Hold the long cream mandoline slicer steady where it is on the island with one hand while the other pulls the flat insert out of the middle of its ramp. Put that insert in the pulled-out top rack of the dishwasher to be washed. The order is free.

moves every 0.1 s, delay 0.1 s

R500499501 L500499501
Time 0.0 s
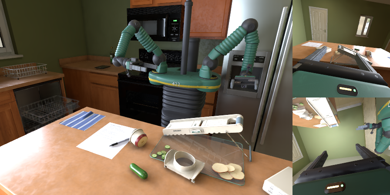C521 R511554516583507445555504583110e480494602 L641576493451507413414510550110e663494549

B503503500
B510510500
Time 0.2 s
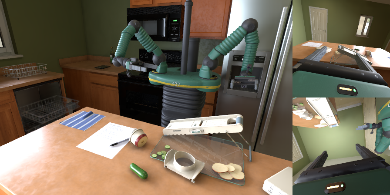C521 R511554515583507445555504583110e480494602 L641576493451507413414510550110e663494549

B519519500
B528528500
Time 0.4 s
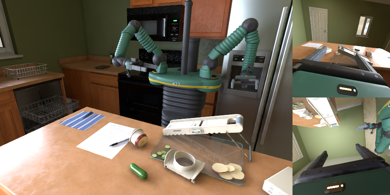C521 R511554513583507444555504583110e481494599 L641575491451507413414511550110e664494546

B535536501
L505502494 B540541501
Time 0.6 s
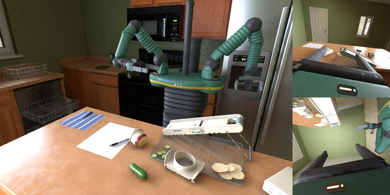C521 R514554504583507444555504583110e484494591 L644576482451507413414511550110e666494538

B542542500
B541541500
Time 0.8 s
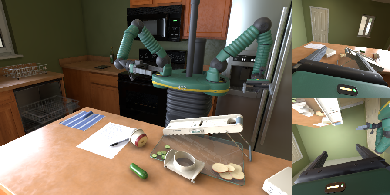C521 R519554490583507445555504583110e488493579 L650576468451507413414510550110e671495526

B539538500
R497498505 B534533500
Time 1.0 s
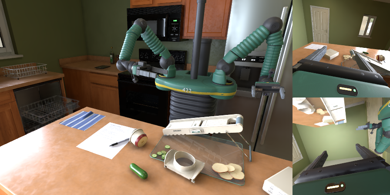C521 R524554477583508445555504583110e492494566 L654577455451507413414510550110e675494514

B526526501
B518518501
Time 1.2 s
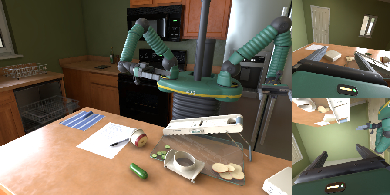C521 R527554467583508445555504583110e495494556 L657577445451508413414510550110e678494504

B509509500
hold
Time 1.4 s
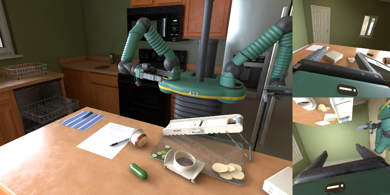C521 R529554462583508445555504584110e497494550 L659577441451508413414510550110e679494499

hold
hold
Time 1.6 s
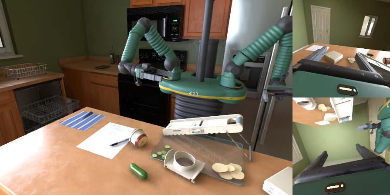C521 R528554463583507445555504583110e497494550 L659576441451507413414510550110e680494498

hold
hold
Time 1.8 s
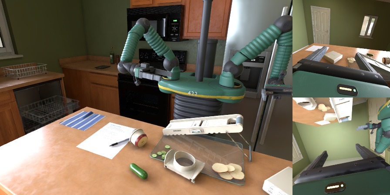C521 R527554464583507445555504583110e497494550 L658576443451507413414511549110e680494498

hold
hold
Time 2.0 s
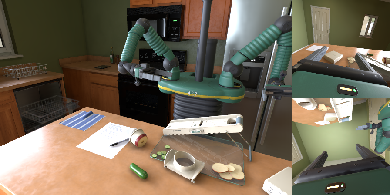C521 R528554463583507445555504583110e497494550 L658576442451507413414510550110e680494498

hold
hold
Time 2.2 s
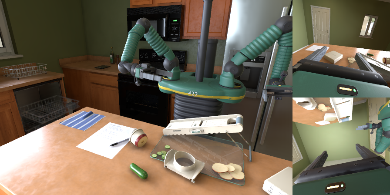C521 R528554463583507445555504583110e497494549 L659576442451507413414510550110e680494497

hold
R502501500499498503497 L499499499502500500496
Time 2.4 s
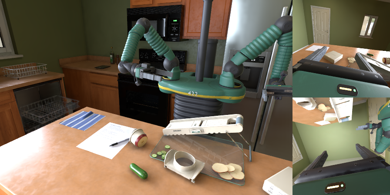C521 R528554464583507445555504583110e497494550 L659576442451507413414510550110e680494497

R505504498497496506500 L498500497504500500492
R507508496496493509496 L497501494505501499500
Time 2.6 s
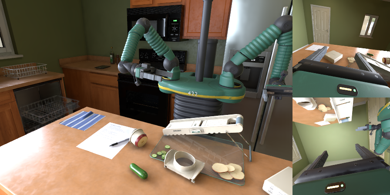C521 R529555463584509446553506584107e498494549 L658576441451509413414509550102e679494497

R508511494495492511493 L496501492506501499496
R510513493494491513500 L495503491509500499500
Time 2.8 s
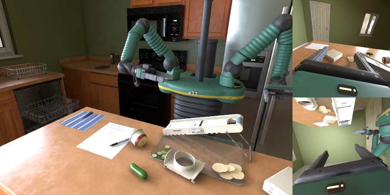C521 R530557462586513451548513587100e497494547 L658577440450513414414508551098e677492497

R511513493494490515497 L493503491511501499496
R511513493494489516500 L493503490511501498500
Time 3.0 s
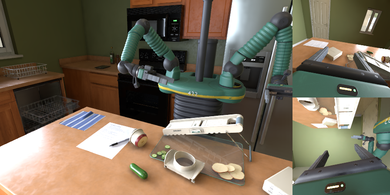C521 R533560460588520456540522589097e497495545 L656578437450519415414504552094e673490497

R511513493494489515497 L492504490511501498496
R511514493494490515500 L490504491512501499500
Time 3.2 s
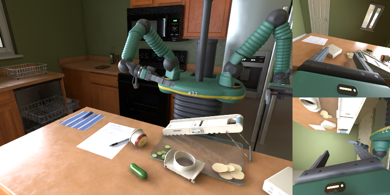C521 R535563458588528463529530591094e498496542 L655579435449527418415501553090e668487497

R510514493493490515497 L489503493512501498496
R510514494493490515500 L488503494512501498500
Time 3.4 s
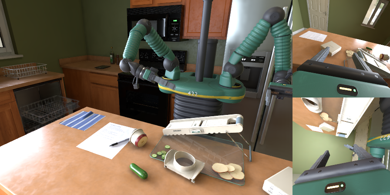C521 R537567456588536468518537591091e499496538 L652580432449534421416497553086e663484497

R510514494494490515497 L486503496512501498496
R510513493494490516500 L485503497512501498500
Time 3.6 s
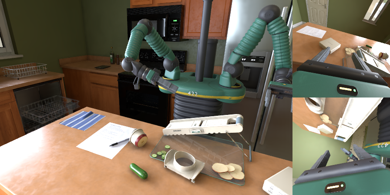C521 R540570455586544473506543590088e500496536 L650581431449542425416493554082e658482498

R509513492493490516496 L484503497512501498495
R509513492494490515500 L483503498512501499500
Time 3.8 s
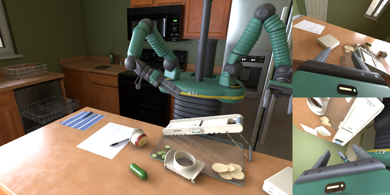C521 R542573453582553477494547588084e502495533 L646582430449549430416489554077e653480500

R509514492494490515497 L482503500512501498496
R509514492493489515500 L481503501512501498500
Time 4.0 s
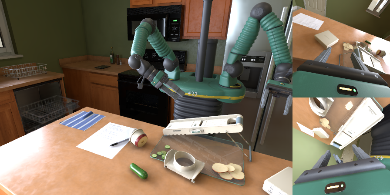C521 R544577451577561481482550585081e504495530 L642583429448556435417485553073e649479501

R508513492493489515497 L480503502512501498496
R508513492494490515500 L479503503512501498500
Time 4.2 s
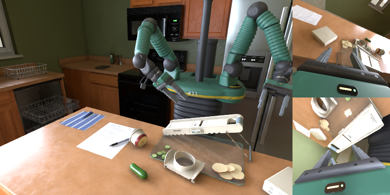C521 R546580449572568484469551580078e507495528 L638584429449562441417481552069e645478504

R508513492494490516497 L478502503511501499496
R508512491493490516500 L477502504511501499500
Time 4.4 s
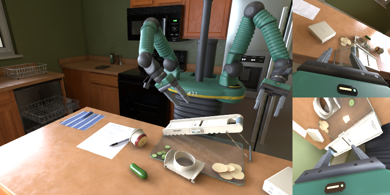C521 R547583447565575486458550575075e510495525 L633585429449568447417478551065e642477505

R508512491493490515497 L477502506512501499496
R508513491493490515500 L477501506511501499500
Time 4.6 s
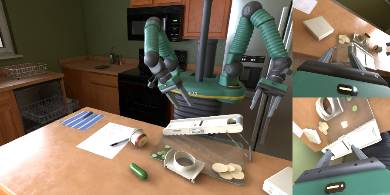C521 R549586444557581487446549569072e513494523 L628586430449573453417474549061e639477506

R508512491493490515496 L478502506510501499496
R508511492494490515500 L480501506508501499500
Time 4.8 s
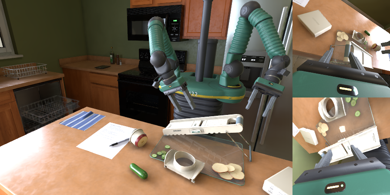C521 R551589442549586487436546562068e516494521 L623587431450576460417471548057e638477507

R506511492494491514497 L483500506507501499496
R506509494495492512500 L486500506506501499500
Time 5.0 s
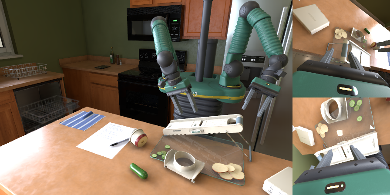C521 R553592440540591487427541555065e520493519 L619587432450579465417469546053e637477508

R504506496496494509497 L488500505505500499496
R503504496497496507500 L491499504503500500500
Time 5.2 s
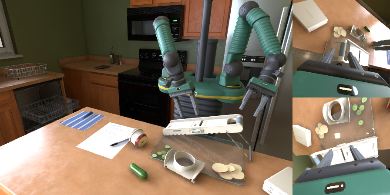C521 R554594438534593486421536549062e523493517 L617588433451581468417467545049e636477508

R502502498498497505500 L494499504502501500500
R501500500 L496499503
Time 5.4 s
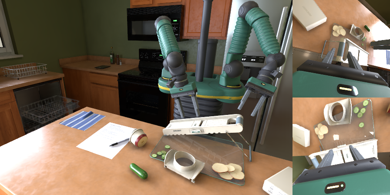C521 R555595437530594485418533546062e525493516 L615588433451582470417466545049e635477508

hold
hold
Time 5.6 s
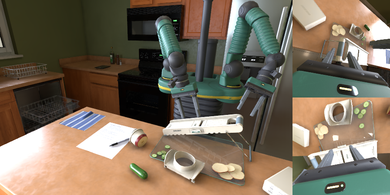C521 R555595437529595485417533545062e526493516 L614588434451582471417466545049e635477508

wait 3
R499498503 L500497502
hold
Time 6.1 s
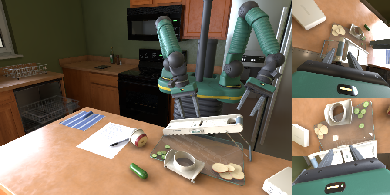C521 R555595437529594485417533545062e526493516 L614588434451582471417466545049e635477508

hold
hold
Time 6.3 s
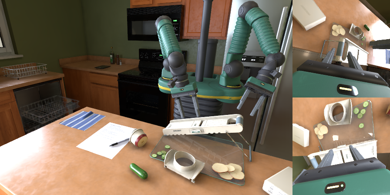C521 R555595438529594485417533545062e526493516 L614588434451582471417466545049e635476508

R500498501
R500499501 L499500501500500500497
R502504500 L497505500
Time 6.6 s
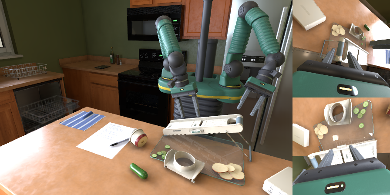C521 R555595438529594485417533545062e526493516 L614588434451582471417466545049e635476508

R504511499500499500500 L493512498500499500500
R507519498 L489520494
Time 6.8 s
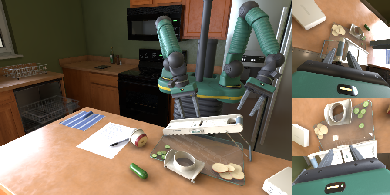C521 R555596438529594485417533545062e526493516 L614589434451582471417466545046e636477507

R509525496 L486525492
R509527496499500500500 L486524493
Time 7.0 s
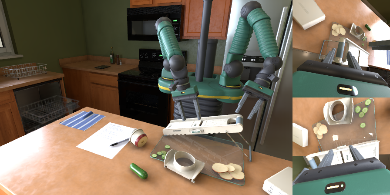C521 R556600437529594485417533544062e526495513 L612593432451582471417466544046e637477502

R508525497 L488519494
R507521499 L491513496
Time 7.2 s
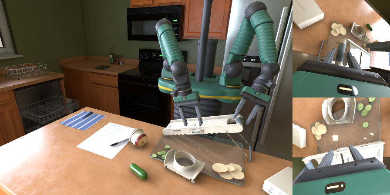C521 R558607435529594485417533544062e526498510 L608599430451582471417466544046e639479495

R506517499 L494508499500499500460
R504512499 L496503501500499500460
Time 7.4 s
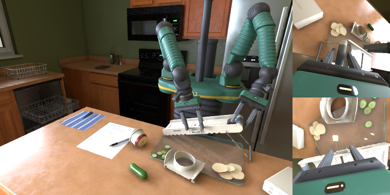C521 R560612435529594485417533544062e527501507 L607603429451582471417466544046e640480491

R502508500500500500494 L498499501500500500460
R502503503
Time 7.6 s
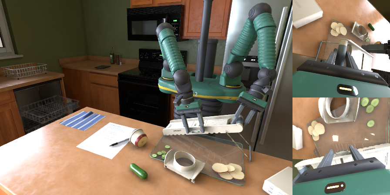C521 R561615434529594484417533544062e527502505 L606604429451582471417466544028e641481490

R502500505
L500498502
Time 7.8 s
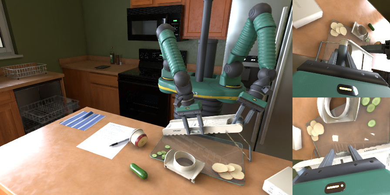C521 R562616434529594485417533544056e527503505 L606604428451582471417466544027e640481490

R500498503
hold
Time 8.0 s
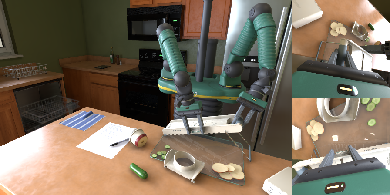C521 R562616435529594485417533544056e527503505 L606604429451582471417466544027e641481490

R500498502500500500460
R500498502500500500460
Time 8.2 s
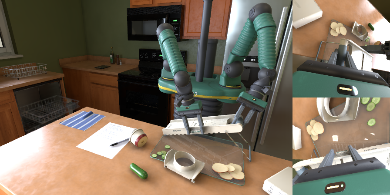C521 R562616435529594485417533544056e527503505 L606604429451582471417466544027e641481490

R500498502500499500460
R501498501499499500490
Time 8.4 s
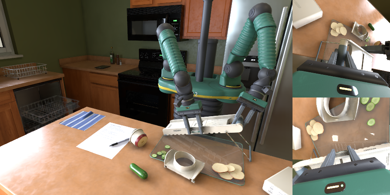C521 R562616435529595485417532544047e527503505 L606604429451582471417466544027e641481490

R500498501499500500490
R500498502499500500490
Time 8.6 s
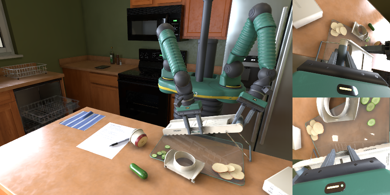C521 R562616435529595485416533544047e527503505 L606604429451582471417466544027e641481490

R500498502
hold
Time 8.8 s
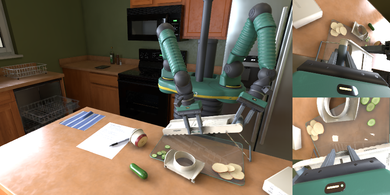C521 R562616435529595484416533544047e528502505 L606604429451582471417466544027e641481490

hold
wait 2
R498498497
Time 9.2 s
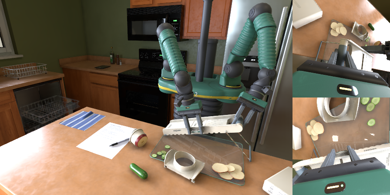C521 R562616435528595484416533544047e528502505 L606604429451582471417466544027e641481490

R495498492
R491498484 L499498502
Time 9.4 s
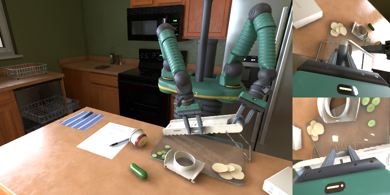C521 R561616434529595484416533544047e527503505 L606604429451582471417466544027e641481490

R486499477
R483499470
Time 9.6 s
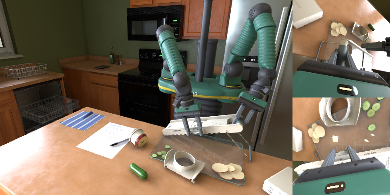C521 R559616430529595485416532544047e527505503 L606604429451582471417466543027e640481490

R480499465
R479499464
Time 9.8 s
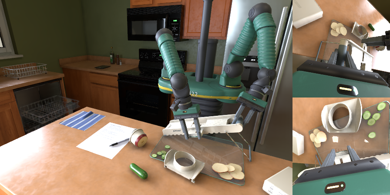C521 R556616422529595485416532544047e526509500 L606604429451582471417466543027e640481490

R481499466
R484498472
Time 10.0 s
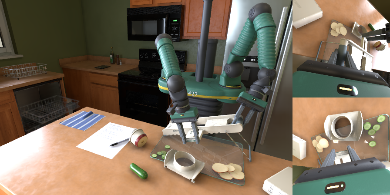C521 R551616414529595485416533544047e525515496 L606604429451582471417466544027e640481490

R488498479
R491498486
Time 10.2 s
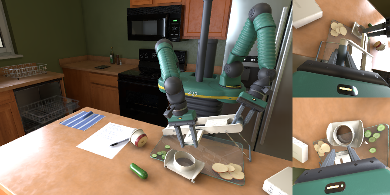C521 R548616408529595485416533544047e526522493 L606604429451582471417466544027e640481490

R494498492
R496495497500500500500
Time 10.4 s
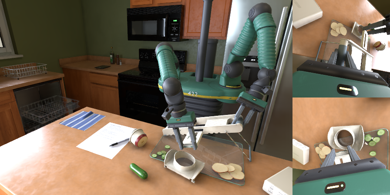C521 R546616405529595484416533544047e526525491 L606604429451582471417466544027e640481490

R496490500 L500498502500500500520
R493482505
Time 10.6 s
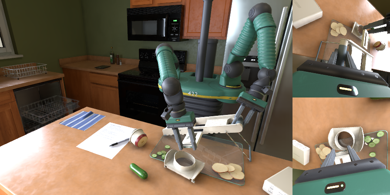C521 R546615404529595485416533544047e526527490 L606604429451582471417466544027e640481490

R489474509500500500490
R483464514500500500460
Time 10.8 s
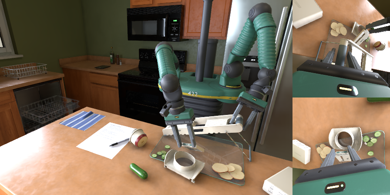C521 R544611405529595484416533544049e526525491 L606604429451582471417466544047e640481490

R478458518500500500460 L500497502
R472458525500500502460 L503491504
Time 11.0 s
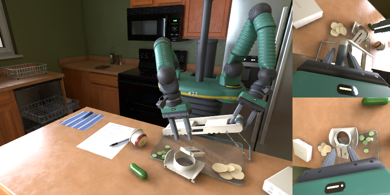C521 R540603408528595484416533544038e524520494 L606604429451582471417465544047e640481490

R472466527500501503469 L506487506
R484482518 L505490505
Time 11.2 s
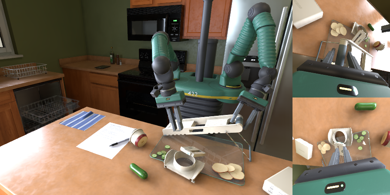C521 R534595413527595484416531544009e521512499 L607602429451582471417465543047e640480492

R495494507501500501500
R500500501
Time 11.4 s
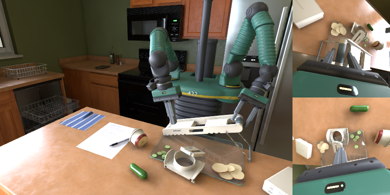C521 R531592416526595483416531545000e520508503 L608600430451582471417466544047e639479494

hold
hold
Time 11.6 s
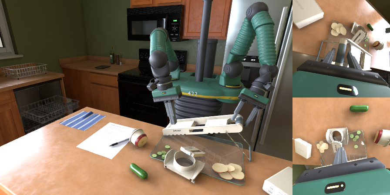C521 R532593416525595484416530545000e521508503 L608601430451582471417466544047e639480494

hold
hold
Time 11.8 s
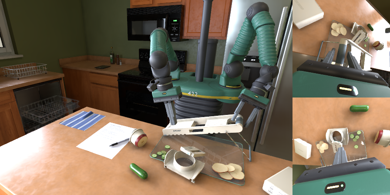C521 R532593416525595484416530545000e521508503 L608601430451582471417465544047e640480494

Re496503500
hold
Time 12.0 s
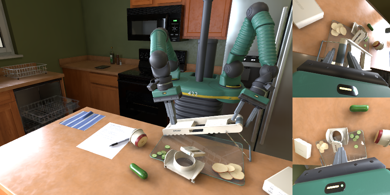C521 R532593416525595484416530545000e521508503 L608600430451582471417466544047e640480494

R500499501500500500540e492505500 L500498501
R504502501500502502540e496503499 L503492504
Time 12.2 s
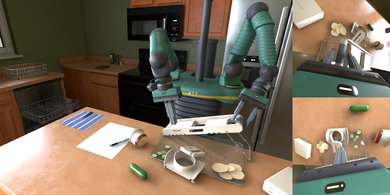C521 R532593416525596484416530545000e520509503 L608601430451582471417466544047e639480494

R508507502500504503540e505499498 L508484506
R515512502501506505540e515497496 L513476509
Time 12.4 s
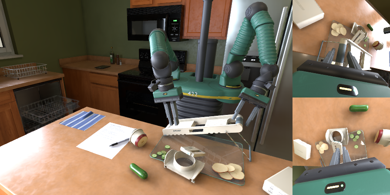C521 R533594416523596484416528547019e518509503 L609599430451582471417466544047e639479495

R520516501501509508540 L516469510
R524520501501510510540 L515464506
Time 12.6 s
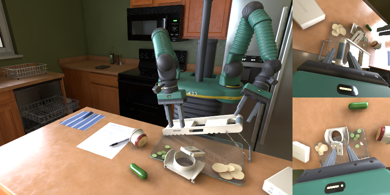C521 R536597416518597484418524551048e521508502 L612593432451582471417466544047e638478501

R526523501502511511529 L512460500
R526524501502512511500 L508459495
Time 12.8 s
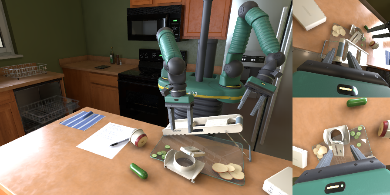C521 R542602416510598484420517558077e527508501 L615585433451582471417466544047e635476508

R526524501501512511500 L504459491
R524524500501511510500 L503460489
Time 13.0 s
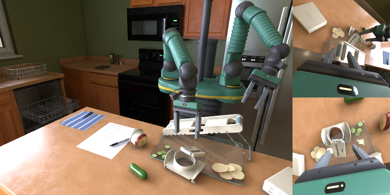C521 R547608416500599485425510565084e535509498 L617576431451582471417466543047e633476513

R520525500501510509500 L502461489
R513526500501507507500e519521488 L501465491
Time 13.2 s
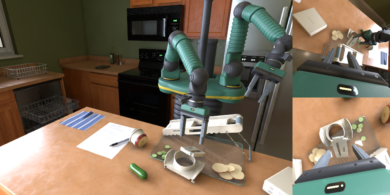C521 R552614415492599487430504571084e543512495 L618568429451582471417466543047e632476516

R506526500500504504500e507520489 L500470493
R501523499e501517491 L499478495
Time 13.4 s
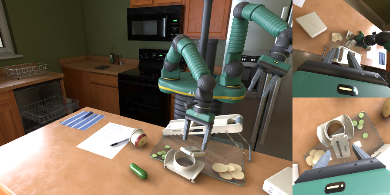C521 R555620415487598488433500574084e548516492 L618561427451582471417466543047e632476517

R498518499 L499485497
R497513500500500500500 L499491499
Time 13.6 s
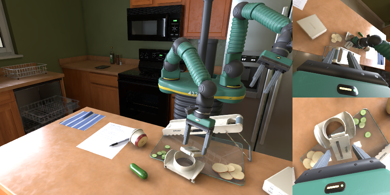C521 R555625415486598488434500575084e548520491 L618557425451582471417466544047e632476517

R498509501 L500496501
hold
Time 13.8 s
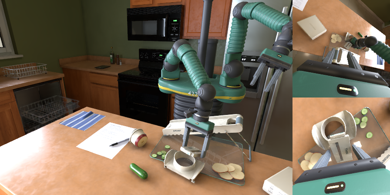C521 R554628414486598489434499575084e548522490 L618556425451582471417466544047e632476517

R500500501
hold
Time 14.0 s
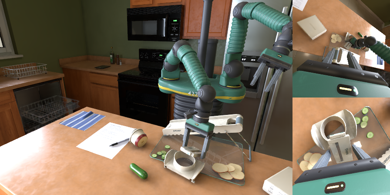C521 R555628414486598489434499575084e548523489 L618556425451582471417466544047e632476517

R499498501500500500460
R499498501500500500460
R500499502499500500460
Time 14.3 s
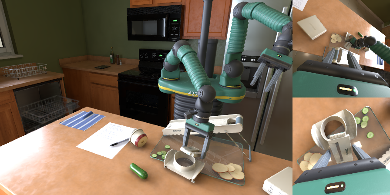C521 R554628414486598489434499575080e548523489 L618556425451582471417466544047e632476517

R500499502499500500460
R500499502500500500490
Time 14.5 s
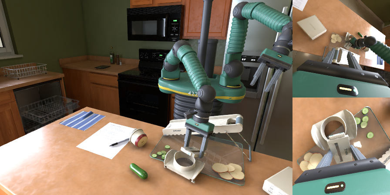C521 R554628414486598488434500575067e548523489 L618556425451582471417466544047e632476517

R500499501500500500490
R499499501500500500490
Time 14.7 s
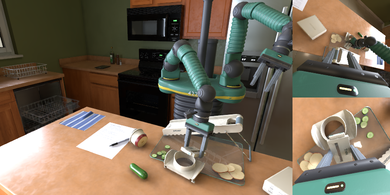C521 R555628414486598488434500575067e548523489 L618556425451582471417466544047e632476517

hold
hold
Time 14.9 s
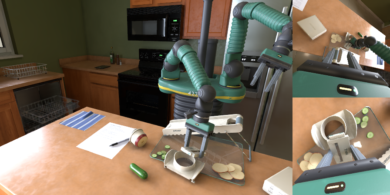C521 R555628414486598489434499575067e548523489 L618556425451582471417466544047e632476517

hold
hold
R500489501
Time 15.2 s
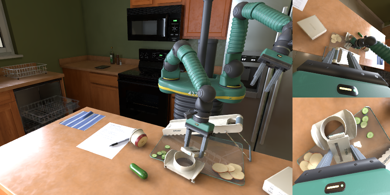C521 R554628414486598489434499575067e548523489 L618556425451582471417466544047e632476517

R500478501
R500465502
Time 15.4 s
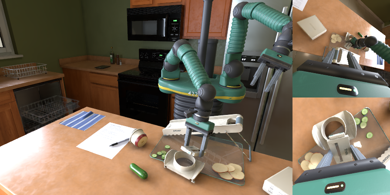C521 R555626414486598488434500575067e548522490 L618556425451582471417466544047e632476517

R499456503
R495449507500500501500
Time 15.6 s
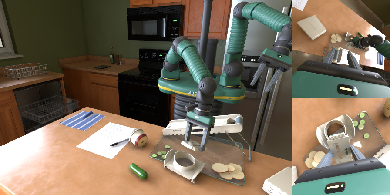C521 R555618414486598488434500575067e548519491 L618556425451582471417466544047e632476517

R488449512
R478458522500499502500
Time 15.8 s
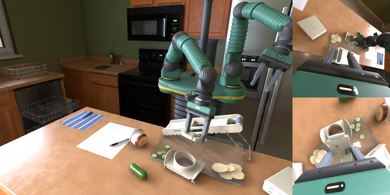C521 R553607416485598487434500575067e547513495 L618556425451582471417465544047e632476517

R469469531501499503500
R463481537501499504500
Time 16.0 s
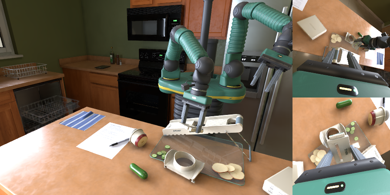C521 R548599421484598487433499574067e545505500 L618556425451582471417465544047e632476517

R460490539501498505500e486475527
R459495540501498505500
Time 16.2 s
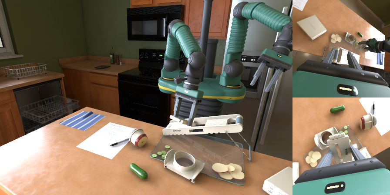C521 R540596428481597487432497574067e543498506 L618556425451582471417465544047e632476517

R459496540501498505500
R459496540501499505500
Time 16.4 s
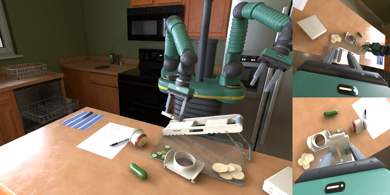C521 R531595437478597487431494572067e540493513 L618556425451582471417465544047e632476517

R459496540501499505500
R460496540501498505500
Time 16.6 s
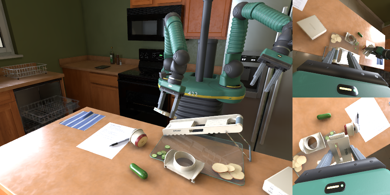C521 R522595445474596487431492572067e538489519 L618556425451582471417465544047e632476517

R460496540501498505500
R460496540500499505500
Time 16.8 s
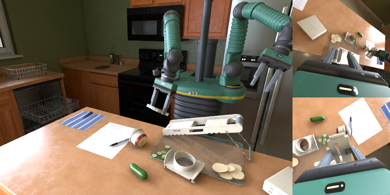C521 R514594453471595486430489570067e538485525 L618556425451582471417465544047e632476517

R459495540500499504500
R460495540501498504500
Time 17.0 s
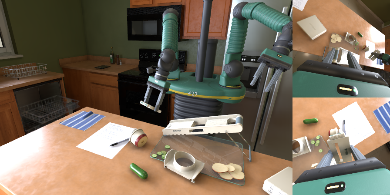C521 R505594462468594486429487570067e537483531 L618556425451582471417465544047e632476517

R460496539501498505500
R460496539500499505500
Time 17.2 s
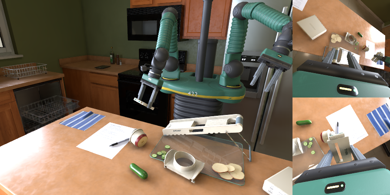C521 R496593470466593486429484568067e537480537 L618556425451582471417466544047e632476517

R461496539500499505500
R461495539500499505500
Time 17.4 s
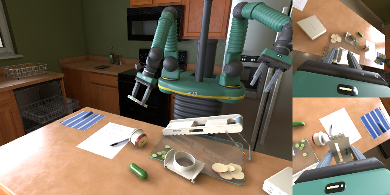C521 R488592478463592485428482567067e537479542 L618556425451582471417466544047e632476517

R461495539500498505500
R460495540501498505500
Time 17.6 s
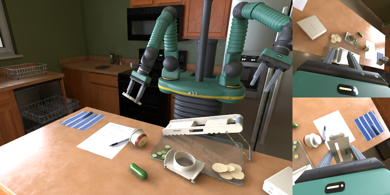C521 R479592486460590484428479567067e537478546 L618556425451582471417466544047e632476517

R460496540501499505500
R460496539500499505500
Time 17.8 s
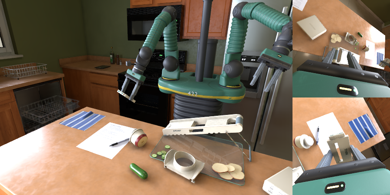C521 R470591494457589484428477565067e537478549 L618556425451582471417466544047e632476516

R461495539500498505500
R461494539500498505500
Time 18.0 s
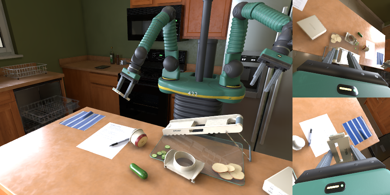C521 R462591503454587483428474564067e536477551 L618556425451582471417466544047e632476516

R461494539500499505500
R462495537500499505500
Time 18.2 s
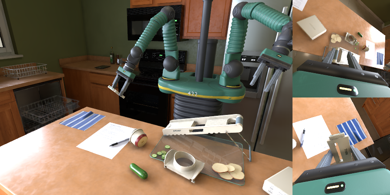C521 R453590511451586483428472563067e535477552 L618556425451582471417466544047e632476516

R465495534500499505500
R470495530500499504500
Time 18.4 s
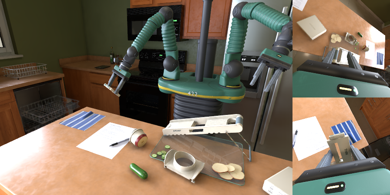C521 R445590518449584482428470563067e532478553 L618556425451582471417466544047e632476516

R476495525500499503500
R483496519500499502500
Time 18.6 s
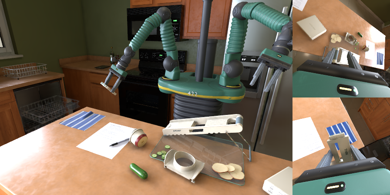C521 R439589524447583482429468562067e529478555 L618556425451582471417466544047e632476516

R490497513500499502500
hold
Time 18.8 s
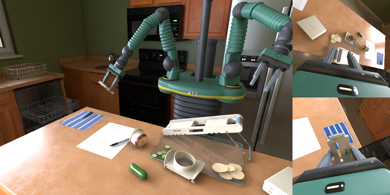C521 R436589527446582482429467562067e527479557 L618556425451582471417466544047e632476516

R500498502
hold
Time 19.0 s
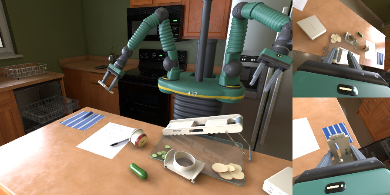C521 R435588528445582481429466562067e526479558 L618556425451582471417466544047e632476516

hold
hold
hold
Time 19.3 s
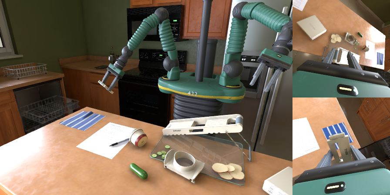C521 R435588528445582481429466562067e526479558 L618556425451582471417466544047e632476516

hold
R502499500
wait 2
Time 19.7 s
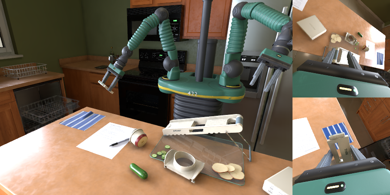C521 R435588528445582481429466562067e526479558 L618556425451582471417466544047e632476516

hold
B500499500
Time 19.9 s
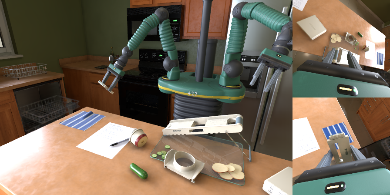C521 R435589528445582482429466562067e526479558 L618556425451582471417466544047e632476516

B500495500
B500490500
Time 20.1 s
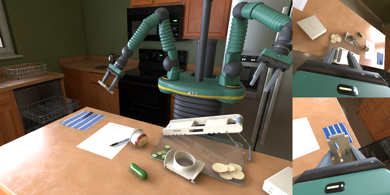C521 R435588528445582482429466562067e526479558 L618556425451582471417466544047e632476517

B500485500
B500480500
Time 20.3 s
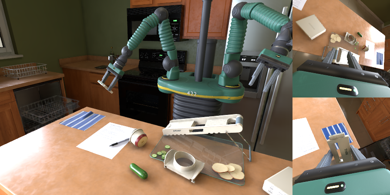C521 R434588529445581482429466562067e524479559 L616557426451582471417465544047e630476517

B500475499
B501470499
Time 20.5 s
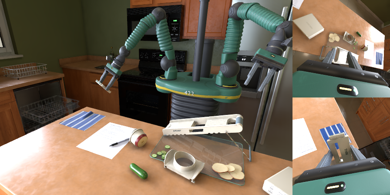C521 R429588531445582482429466562067e520479561 L612556428451582471417465544047e626476520

B501465500
B500460500
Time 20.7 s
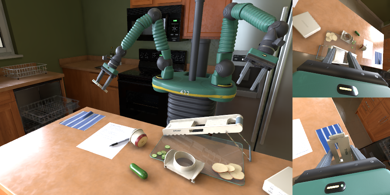C521 R422588535445582482429466562067e514479564 L605556431451582471417465544047e620476522

B500456499
B501453499
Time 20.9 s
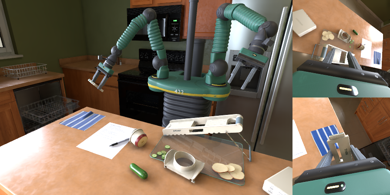C521 R414588539445582482429466562067e506479568 L596556435451582471417465544047e612476526

B501449499
B501445499
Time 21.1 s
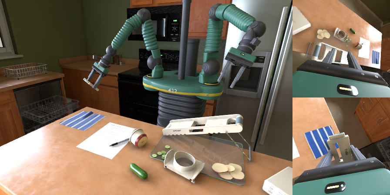C521 R404588544445582482429466562067e497479573 L586556440451582471417466544047e603476531

B501442499
B501439499
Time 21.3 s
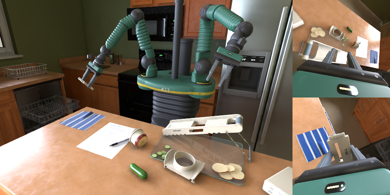C521 R393588549445582482429466562067e486479578 L575556446451582472417465544047e592476536

B501436500
B501433500
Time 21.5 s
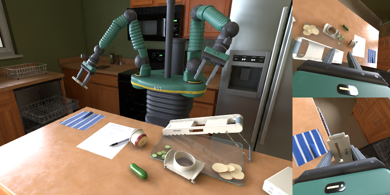C521 R380588556445582482429466562067e474479584 L562556452451582472417465544047e580476542

B501431499
B501430499
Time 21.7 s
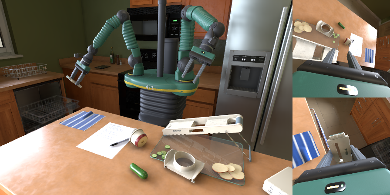C521 R367588563445582482429466562067e461479591 L549556459451582472417465544047e566476549

B501429499
B501428499
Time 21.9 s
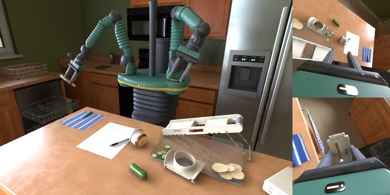C521 R353588570445582482429466562067e447479598 L534556466451582472417466544047e552476555

B501427499
B501427499
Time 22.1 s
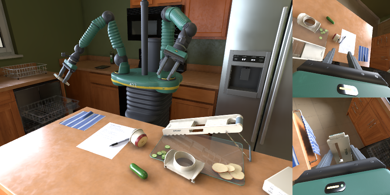C521 R338588578445582482429466562067e433479605 L520556473451582472417466544047e538476562

B500428499
B500428499
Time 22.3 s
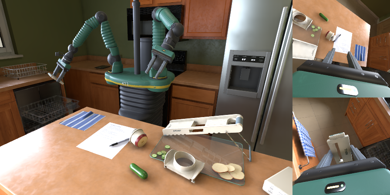C521 R323588585445582482430466562067e418479613 L505556480451582472417466545047e523476570

B501429499
B501430499
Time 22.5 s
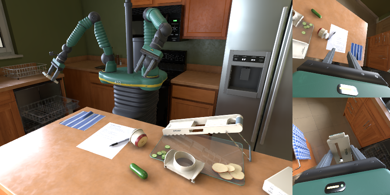C521 R309588593445582482430466562067e404479620 L490556488451582472417466545047e509476577

B501432499
B501434499
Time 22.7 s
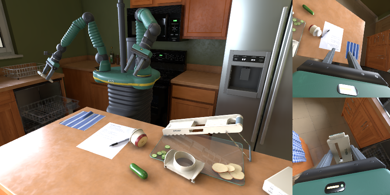C521 R295589600445582482430466563067e390479627 L476556495451582472417466545047e495476584

B501436499
B501439499
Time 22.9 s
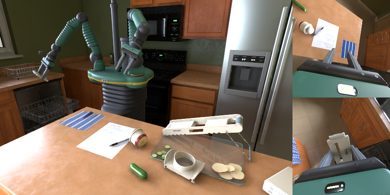C521 R282589607445582482430466563067e377479634 L463556501451582472417466545047e482476591

B501442499
B501445499
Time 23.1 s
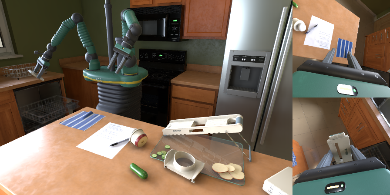C521 R270589614445582482430467563067e364479640 L450556507451582472418466545047e469476597

B501448499
B500453499
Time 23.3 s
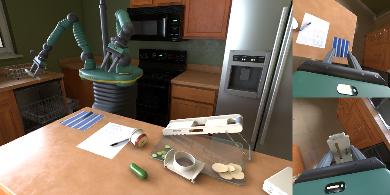C521 R259589619445582482430466563067e353479646 L439556513451582472418466545047e458476602

B500457499
B501461500
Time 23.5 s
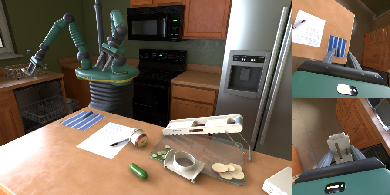C521 R250589624445582483430467563067e344479651 L430556518451582472418466545047e449476607

B501465500
B500470499
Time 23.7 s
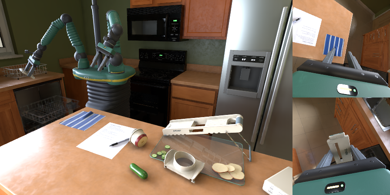C521 R242589628445582482430467563067e336479655 L423556522451582472418466545047e441476611

B500475499
B500480500
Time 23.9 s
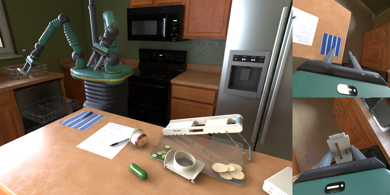C521 R236589631445582483430467563067e330479659 L417556524451582472418466545047e435476614

B500485500
B500491500
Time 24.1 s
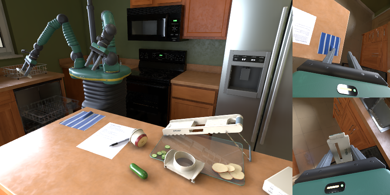C521 R233589633445582483430467563067e326479661 L413556526451582472418466546047e430476616

B500496500
hold
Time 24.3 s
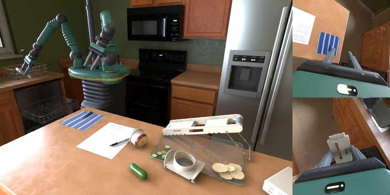C521 R231589634445582483430467563067e324478662 L411556527451582472418466546047e428476617

hold
hold
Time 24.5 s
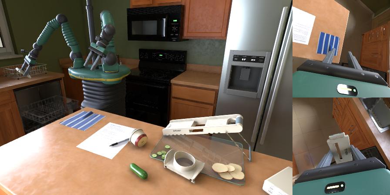C521 R232588634445582483430466563067e324478662 L412556527450582472418466545047e428476618

hold
hold
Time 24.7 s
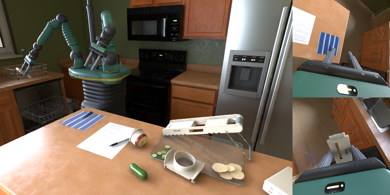C521 R232588634445582483430466563067e324479662 L412556527450582472418466545047e428476618

L500499501
R501501501e501503500 L501502501e500503500
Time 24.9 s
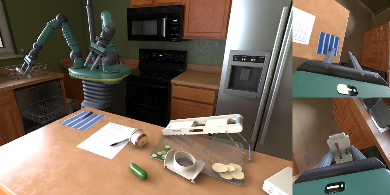C521 R232589634445582483430466563067e323479662 L412556527450582472418466545047e428476618

R502506501e501508500 L502506501e500508500
R502511500e501513500 L502511501e500513500
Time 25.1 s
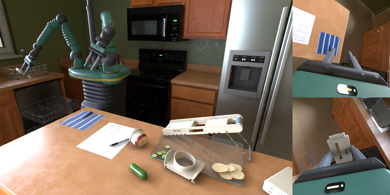C521 R232590634445582483430466563067e323479662 L412557527450582472418466546047e428477618

R501515500e500517500 L501515500e500517500
R500519501e499520500 L501520501e500520499
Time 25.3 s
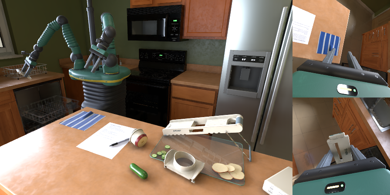C521 R232593634445582483430466563067e323482662 L412560527450582472418466545047e428479618

R500523501e497522499 L501524501e501521499
R501524500e497522499 L501524501e501521499
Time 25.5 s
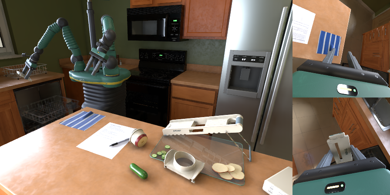C521 R232598634445582483430466563067e323486662 L412565527450582472418466546047e428483618

R502522500e498521499 L501522501e500521499
R501519501e500520500 L501520501e500520500
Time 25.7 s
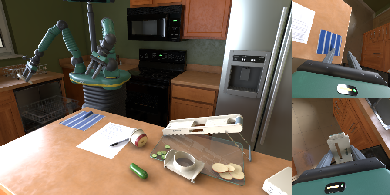C521 R232603634445582483430466563067e322491662 L412571527450582472418466546047e428488617

R501517501e501520500 L501518501e500520500
R501518501e501520500 L501518501e500520500
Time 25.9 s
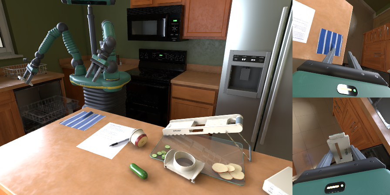C521 R232608634445582483430466563067e322495662 L412576527450582472418466545047e428492617

R501518501e501520500 L502518501e500521500
R501519501e501521500 L501519501e500521500
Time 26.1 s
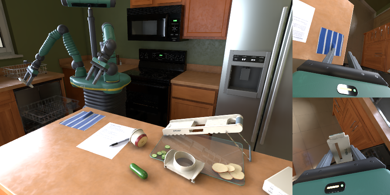C521 R232612634445582483430466563067e322500662 L412580527450582472418466545047e428497617

R501519501e500521500 L501520500e500521500
R501519501e500521500 L501520501e500521500
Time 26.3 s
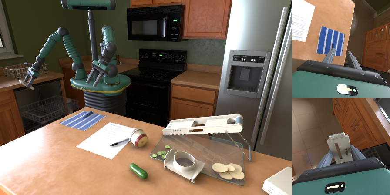C521 R232617634445582483430466563067e322504662 L412584527450582472418466545047e428501617

R501519500e500521500 L501520501e500521500
R501518500e501521500 L501519501e500521500
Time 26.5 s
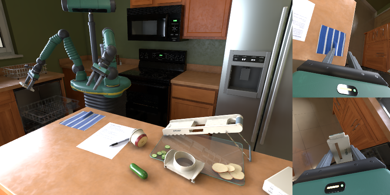C521 R232621634445582483430466563067e322509662 L412589527450582472418466545047e428506617

R501519501e500521500 L501519501e500521500
R501520501e500521500 L501520501e500521500
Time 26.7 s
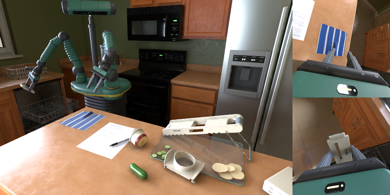C521 R232625634445582483430466563067e322513662 L412593527450582472418466545047e428511617

R501520501e500521500 L501520501e500521500
R501519501e500521500 L501519501e500521500
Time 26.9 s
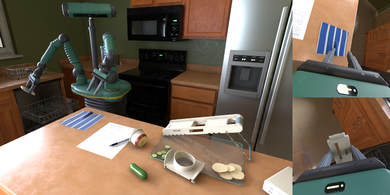C521 R232630634445582483430466563067e322518662 L412598527450582472418466545047e428515617

R501518501e501520501 L501519500e500521500
R501519500e501521500 L501519500e500521500
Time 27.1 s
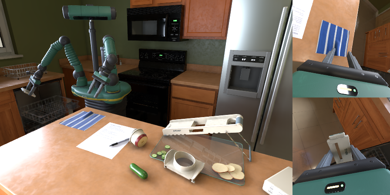C521 R232635634445582483430466563067e322522662 L412603527450582472418466545047e428520617

R501519501e501521500 L501519501e500521500
R501519501e501521500 L501519501e500521500
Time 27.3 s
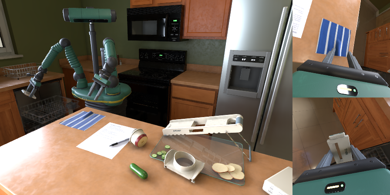C521 R232639634445582483430466563067e322527662 L412607527450582472418466545047e428524617

R501519501e500521500 L501520501e500521500
R501518501e500521500 L501519501e500521500
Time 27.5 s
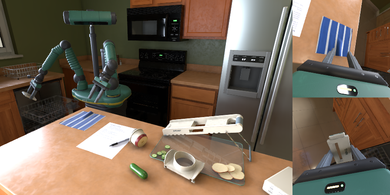C521 R232644634445582483430466563067e322531662 L412611527450582472418466546047e428529617

R501515500e503520501 L501516501e499521501
R501510500e504517501 L501511501e499518502
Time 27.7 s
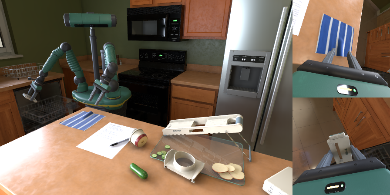C521 R232648634445582483430466563067e323536662 L412616527450582472418466545047e428533617

R500506501e502510501 L501506501e499511501
hold
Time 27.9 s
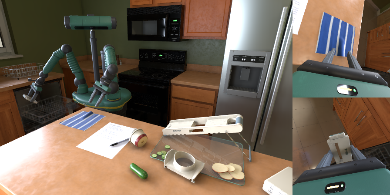C521 R232650634445582483430466563067e324540662 L412618527450582472418466545047e428537618

hold
R501499501
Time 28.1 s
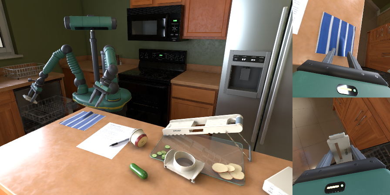C521 R232650634445582483430466563067e324541662 L412618527450582472418466546047e428538618

hold
hold
R499503509501500498500
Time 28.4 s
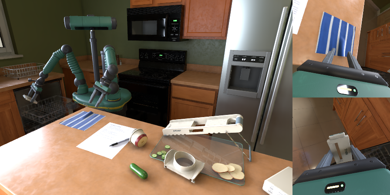C521 R232651634445582483430466563067e324541662 L412618527450582472418466546047e428538618

R497509518503499495500
R495516528505499491500
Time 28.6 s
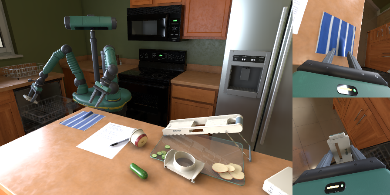C521 R232652636447583484429467563067e323541663 L412618527450582472418466545047e428538618

R494521536507499489500
R493525543508499487500
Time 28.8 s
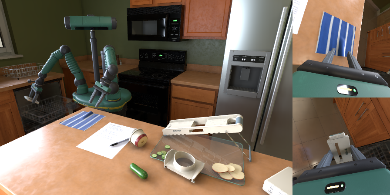C521 R230656643453587487426470561067e319542664 L412618527450582472418466546047e428538618

R492526547509499487500
R492526548509498486500
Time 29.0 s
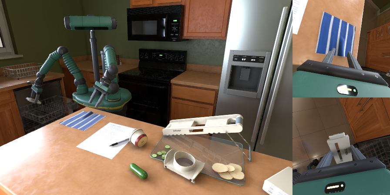C521 R228662652463592492423474558067e312545667 L412618527450582472418466546047e428538618

R492526548509498486500
R492526547509499486500
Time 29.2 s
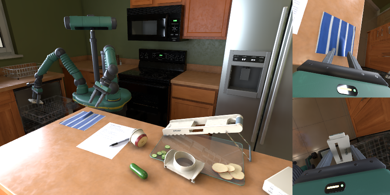C521 R226668662473596497419479555067e304548669 L412618527450582472418466546047e428538618

R492526547509499487500
R492526547510498487500
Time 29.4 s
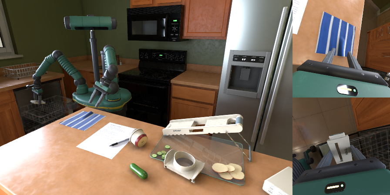C521 R224674672483599503417484553067e297554672 L412618527450582472418466546047e428538618

R492526547509498487500
R492528545508499488500
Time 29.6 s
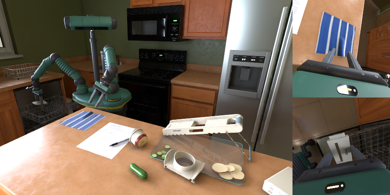C521 R223680683494599510414490551067e289560674 L412618527450582472418466546047e428538618

R492531543508499490500
R493534539507499492500
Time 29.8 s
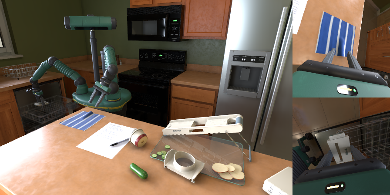C521 R221687692503599515413495550067e282569676 L412618527450582472418466546047e428538618

R493536535505499494500
R493536530504499496500
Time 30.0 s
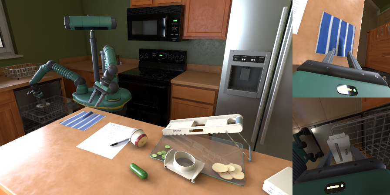C521 R219695701509598519413499549067e276578678 L412618527450582472418466546047e428538618

R494535526503499498500
R495531520
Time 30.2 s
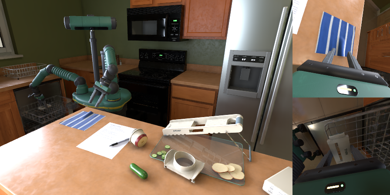C521 R218703707513597522412501548067e272588680 L412618527450582472418466546047e428538618

R496526514
R497518509
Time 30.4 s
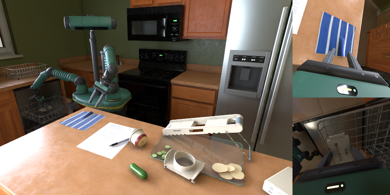C521 R217710711513596523412501548067e269596682 L412618527450582472418466546047e428538618

R499511506
R500504503
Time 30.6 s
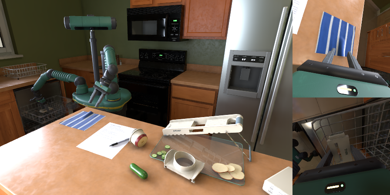C521 R216714713513597523412500548067e269600683 L412618527450582472418466546047e428538618

R500500500
hold
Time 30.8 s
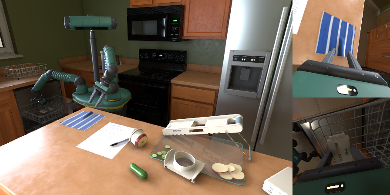C521 R216715713512597523412500548067e268601683 L412618527450582472418466546047e428538618

hold
R501498500
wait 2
R500497500
hold
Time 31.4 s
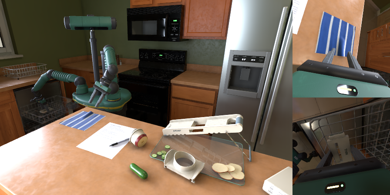C521 R216715713512597523412500548067e268601683 L412618527450582472418466546047e428538618

hold
hold
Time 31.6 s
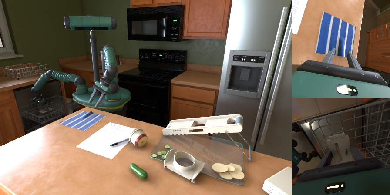C521 R215714713512597523412500548067e268601683 L412618527450582472418466546047e428538618

R502506500
R502515501
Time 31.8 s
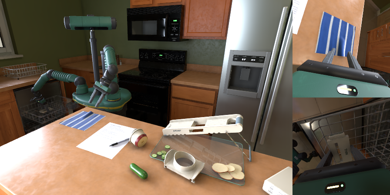C521 R215715713512597523412500548067e268601683 L412618527450582472418466546047e428538618

R502523501
R502527501500500500500
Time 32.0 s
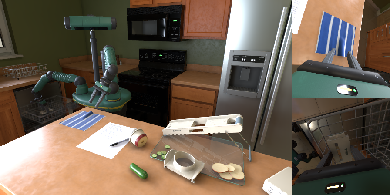C521 R216719713512597523412500548067e268604683 L412618527450582472418466546047e428538618

R501526501
R501523501
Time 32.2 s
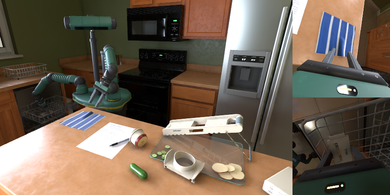C521 R216726713513597523412501548067e267610683 L412618527450582472418466546047e428538618

R501519500
R501515500
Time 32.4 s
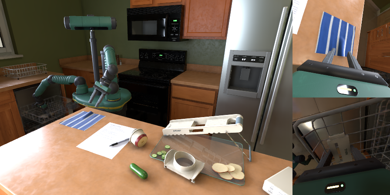C521 R216731713513597523412500548067e267615683 L412618527450582472418466546047e428538618

R500510500
R500506500
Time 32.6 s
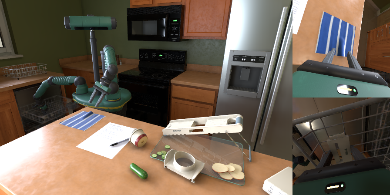C521 R216734713513597523412500548067e267619683 L412618527450582472418466546047e428538618

R501502500
hold
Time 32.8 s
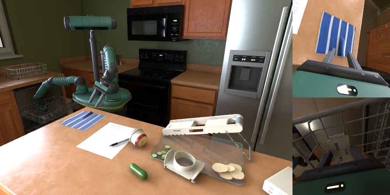C521 R216736713513597523412500548067e267621683 L412618527450582472418466546047e428538618

hold
R501498500500500500515
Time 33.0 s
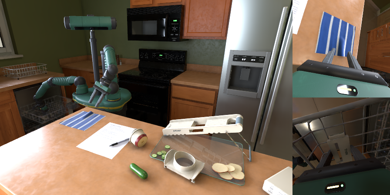C521 R216736713512597523412500548067e267621683 L412618527450582472418466546047e428538618

hold
hold
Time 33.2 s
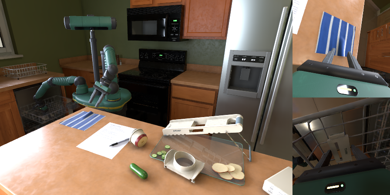C521 R216736713513597523412500548082e267621683 L412618527450582472418466546047e428538618

hold
R501497500
R500490499
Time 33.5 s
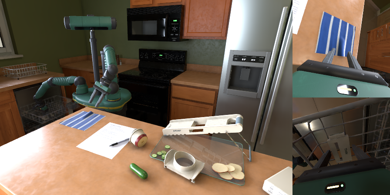C521 R216736713513597523412500548082e267621683 L412618527450582472418466546047e428538618

R500481499
R500470498
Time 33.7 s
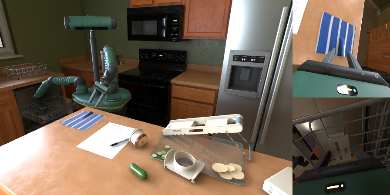C521 R216733713512597523412500548082e267619683 L412618527450582472418466546047e428538618

R500462498
R500455497500500502500
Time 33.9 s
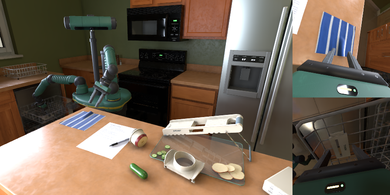C521 R216727713512597523412500548082e267614683 L412618527450582472418466545047e428538618

R502452496499500505500
R506455495499499509500
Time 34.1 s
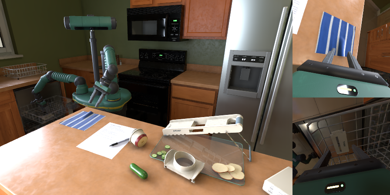C521 R215717712510597523412497548082e268604682 L412618527450582472418466545047e428538618

R509460495499499514500
R510466494499499516500
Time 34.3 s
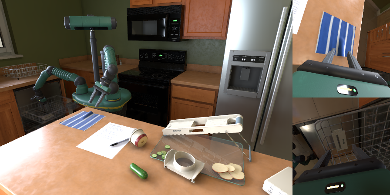C521 R217708711501597522412490547082e271592682 L412618527450582472418466545047e428538618

R511471495499498516500
R511475495499498515500
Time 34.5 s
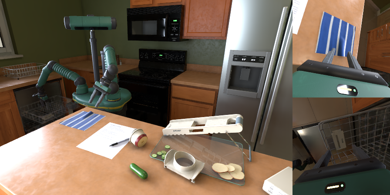C521 R219701710489597522414479546082e276579681 L412618527450582472418466545047e428538618

R510477495499499513500
R508481496499499511500
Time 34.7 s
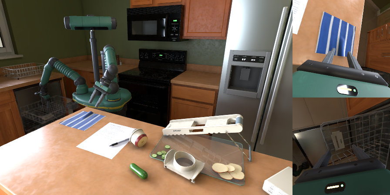C521 R221696709477595521416470545082e281571679 L412618527450582472418466545047e428538618

R506484497499499509500
R505488498499499506500
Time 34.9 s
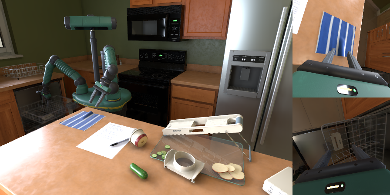C521 R222693708470593520418464545082e285566678 L412618527450582472418466545047e428538618

R504492499500500504500
R502495500500500502500
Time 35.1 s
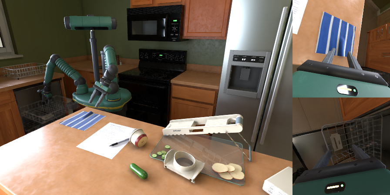C521 R223691707466592520420460545082e287563678 L412618527450582472418466545047e428538618

hold
hold
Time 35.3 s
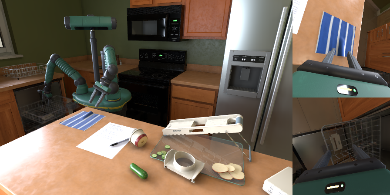C521 R223690707465591520420460545082e288563677 L412618527450582472418466545047e428538618

hold
hold
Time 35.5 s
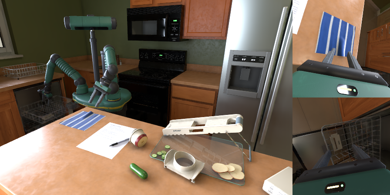C521 R223690707465592520420460545082e288563677 L412618527450582472418466546047e428538618

hold
hold
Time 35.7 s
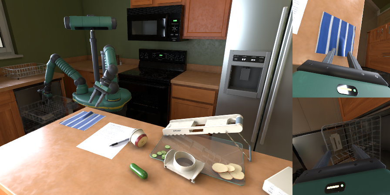C521 R223690707465592520420460545082e288563677 L412618527450582472418466546047e428538618

hold
hold
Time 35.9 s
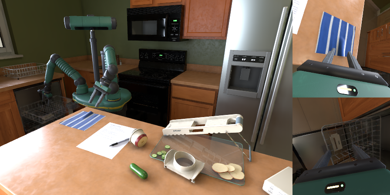C521 R223690707465592520420460545082e288563677 L412618527450582472418466546047e428538618

hold
hold
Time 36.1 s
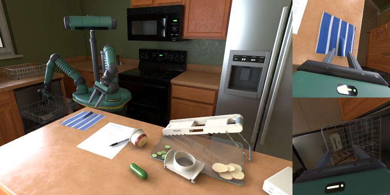C521 R223690707465592520420460545082e288563677 L412618527450582472418466546047e428538618

done
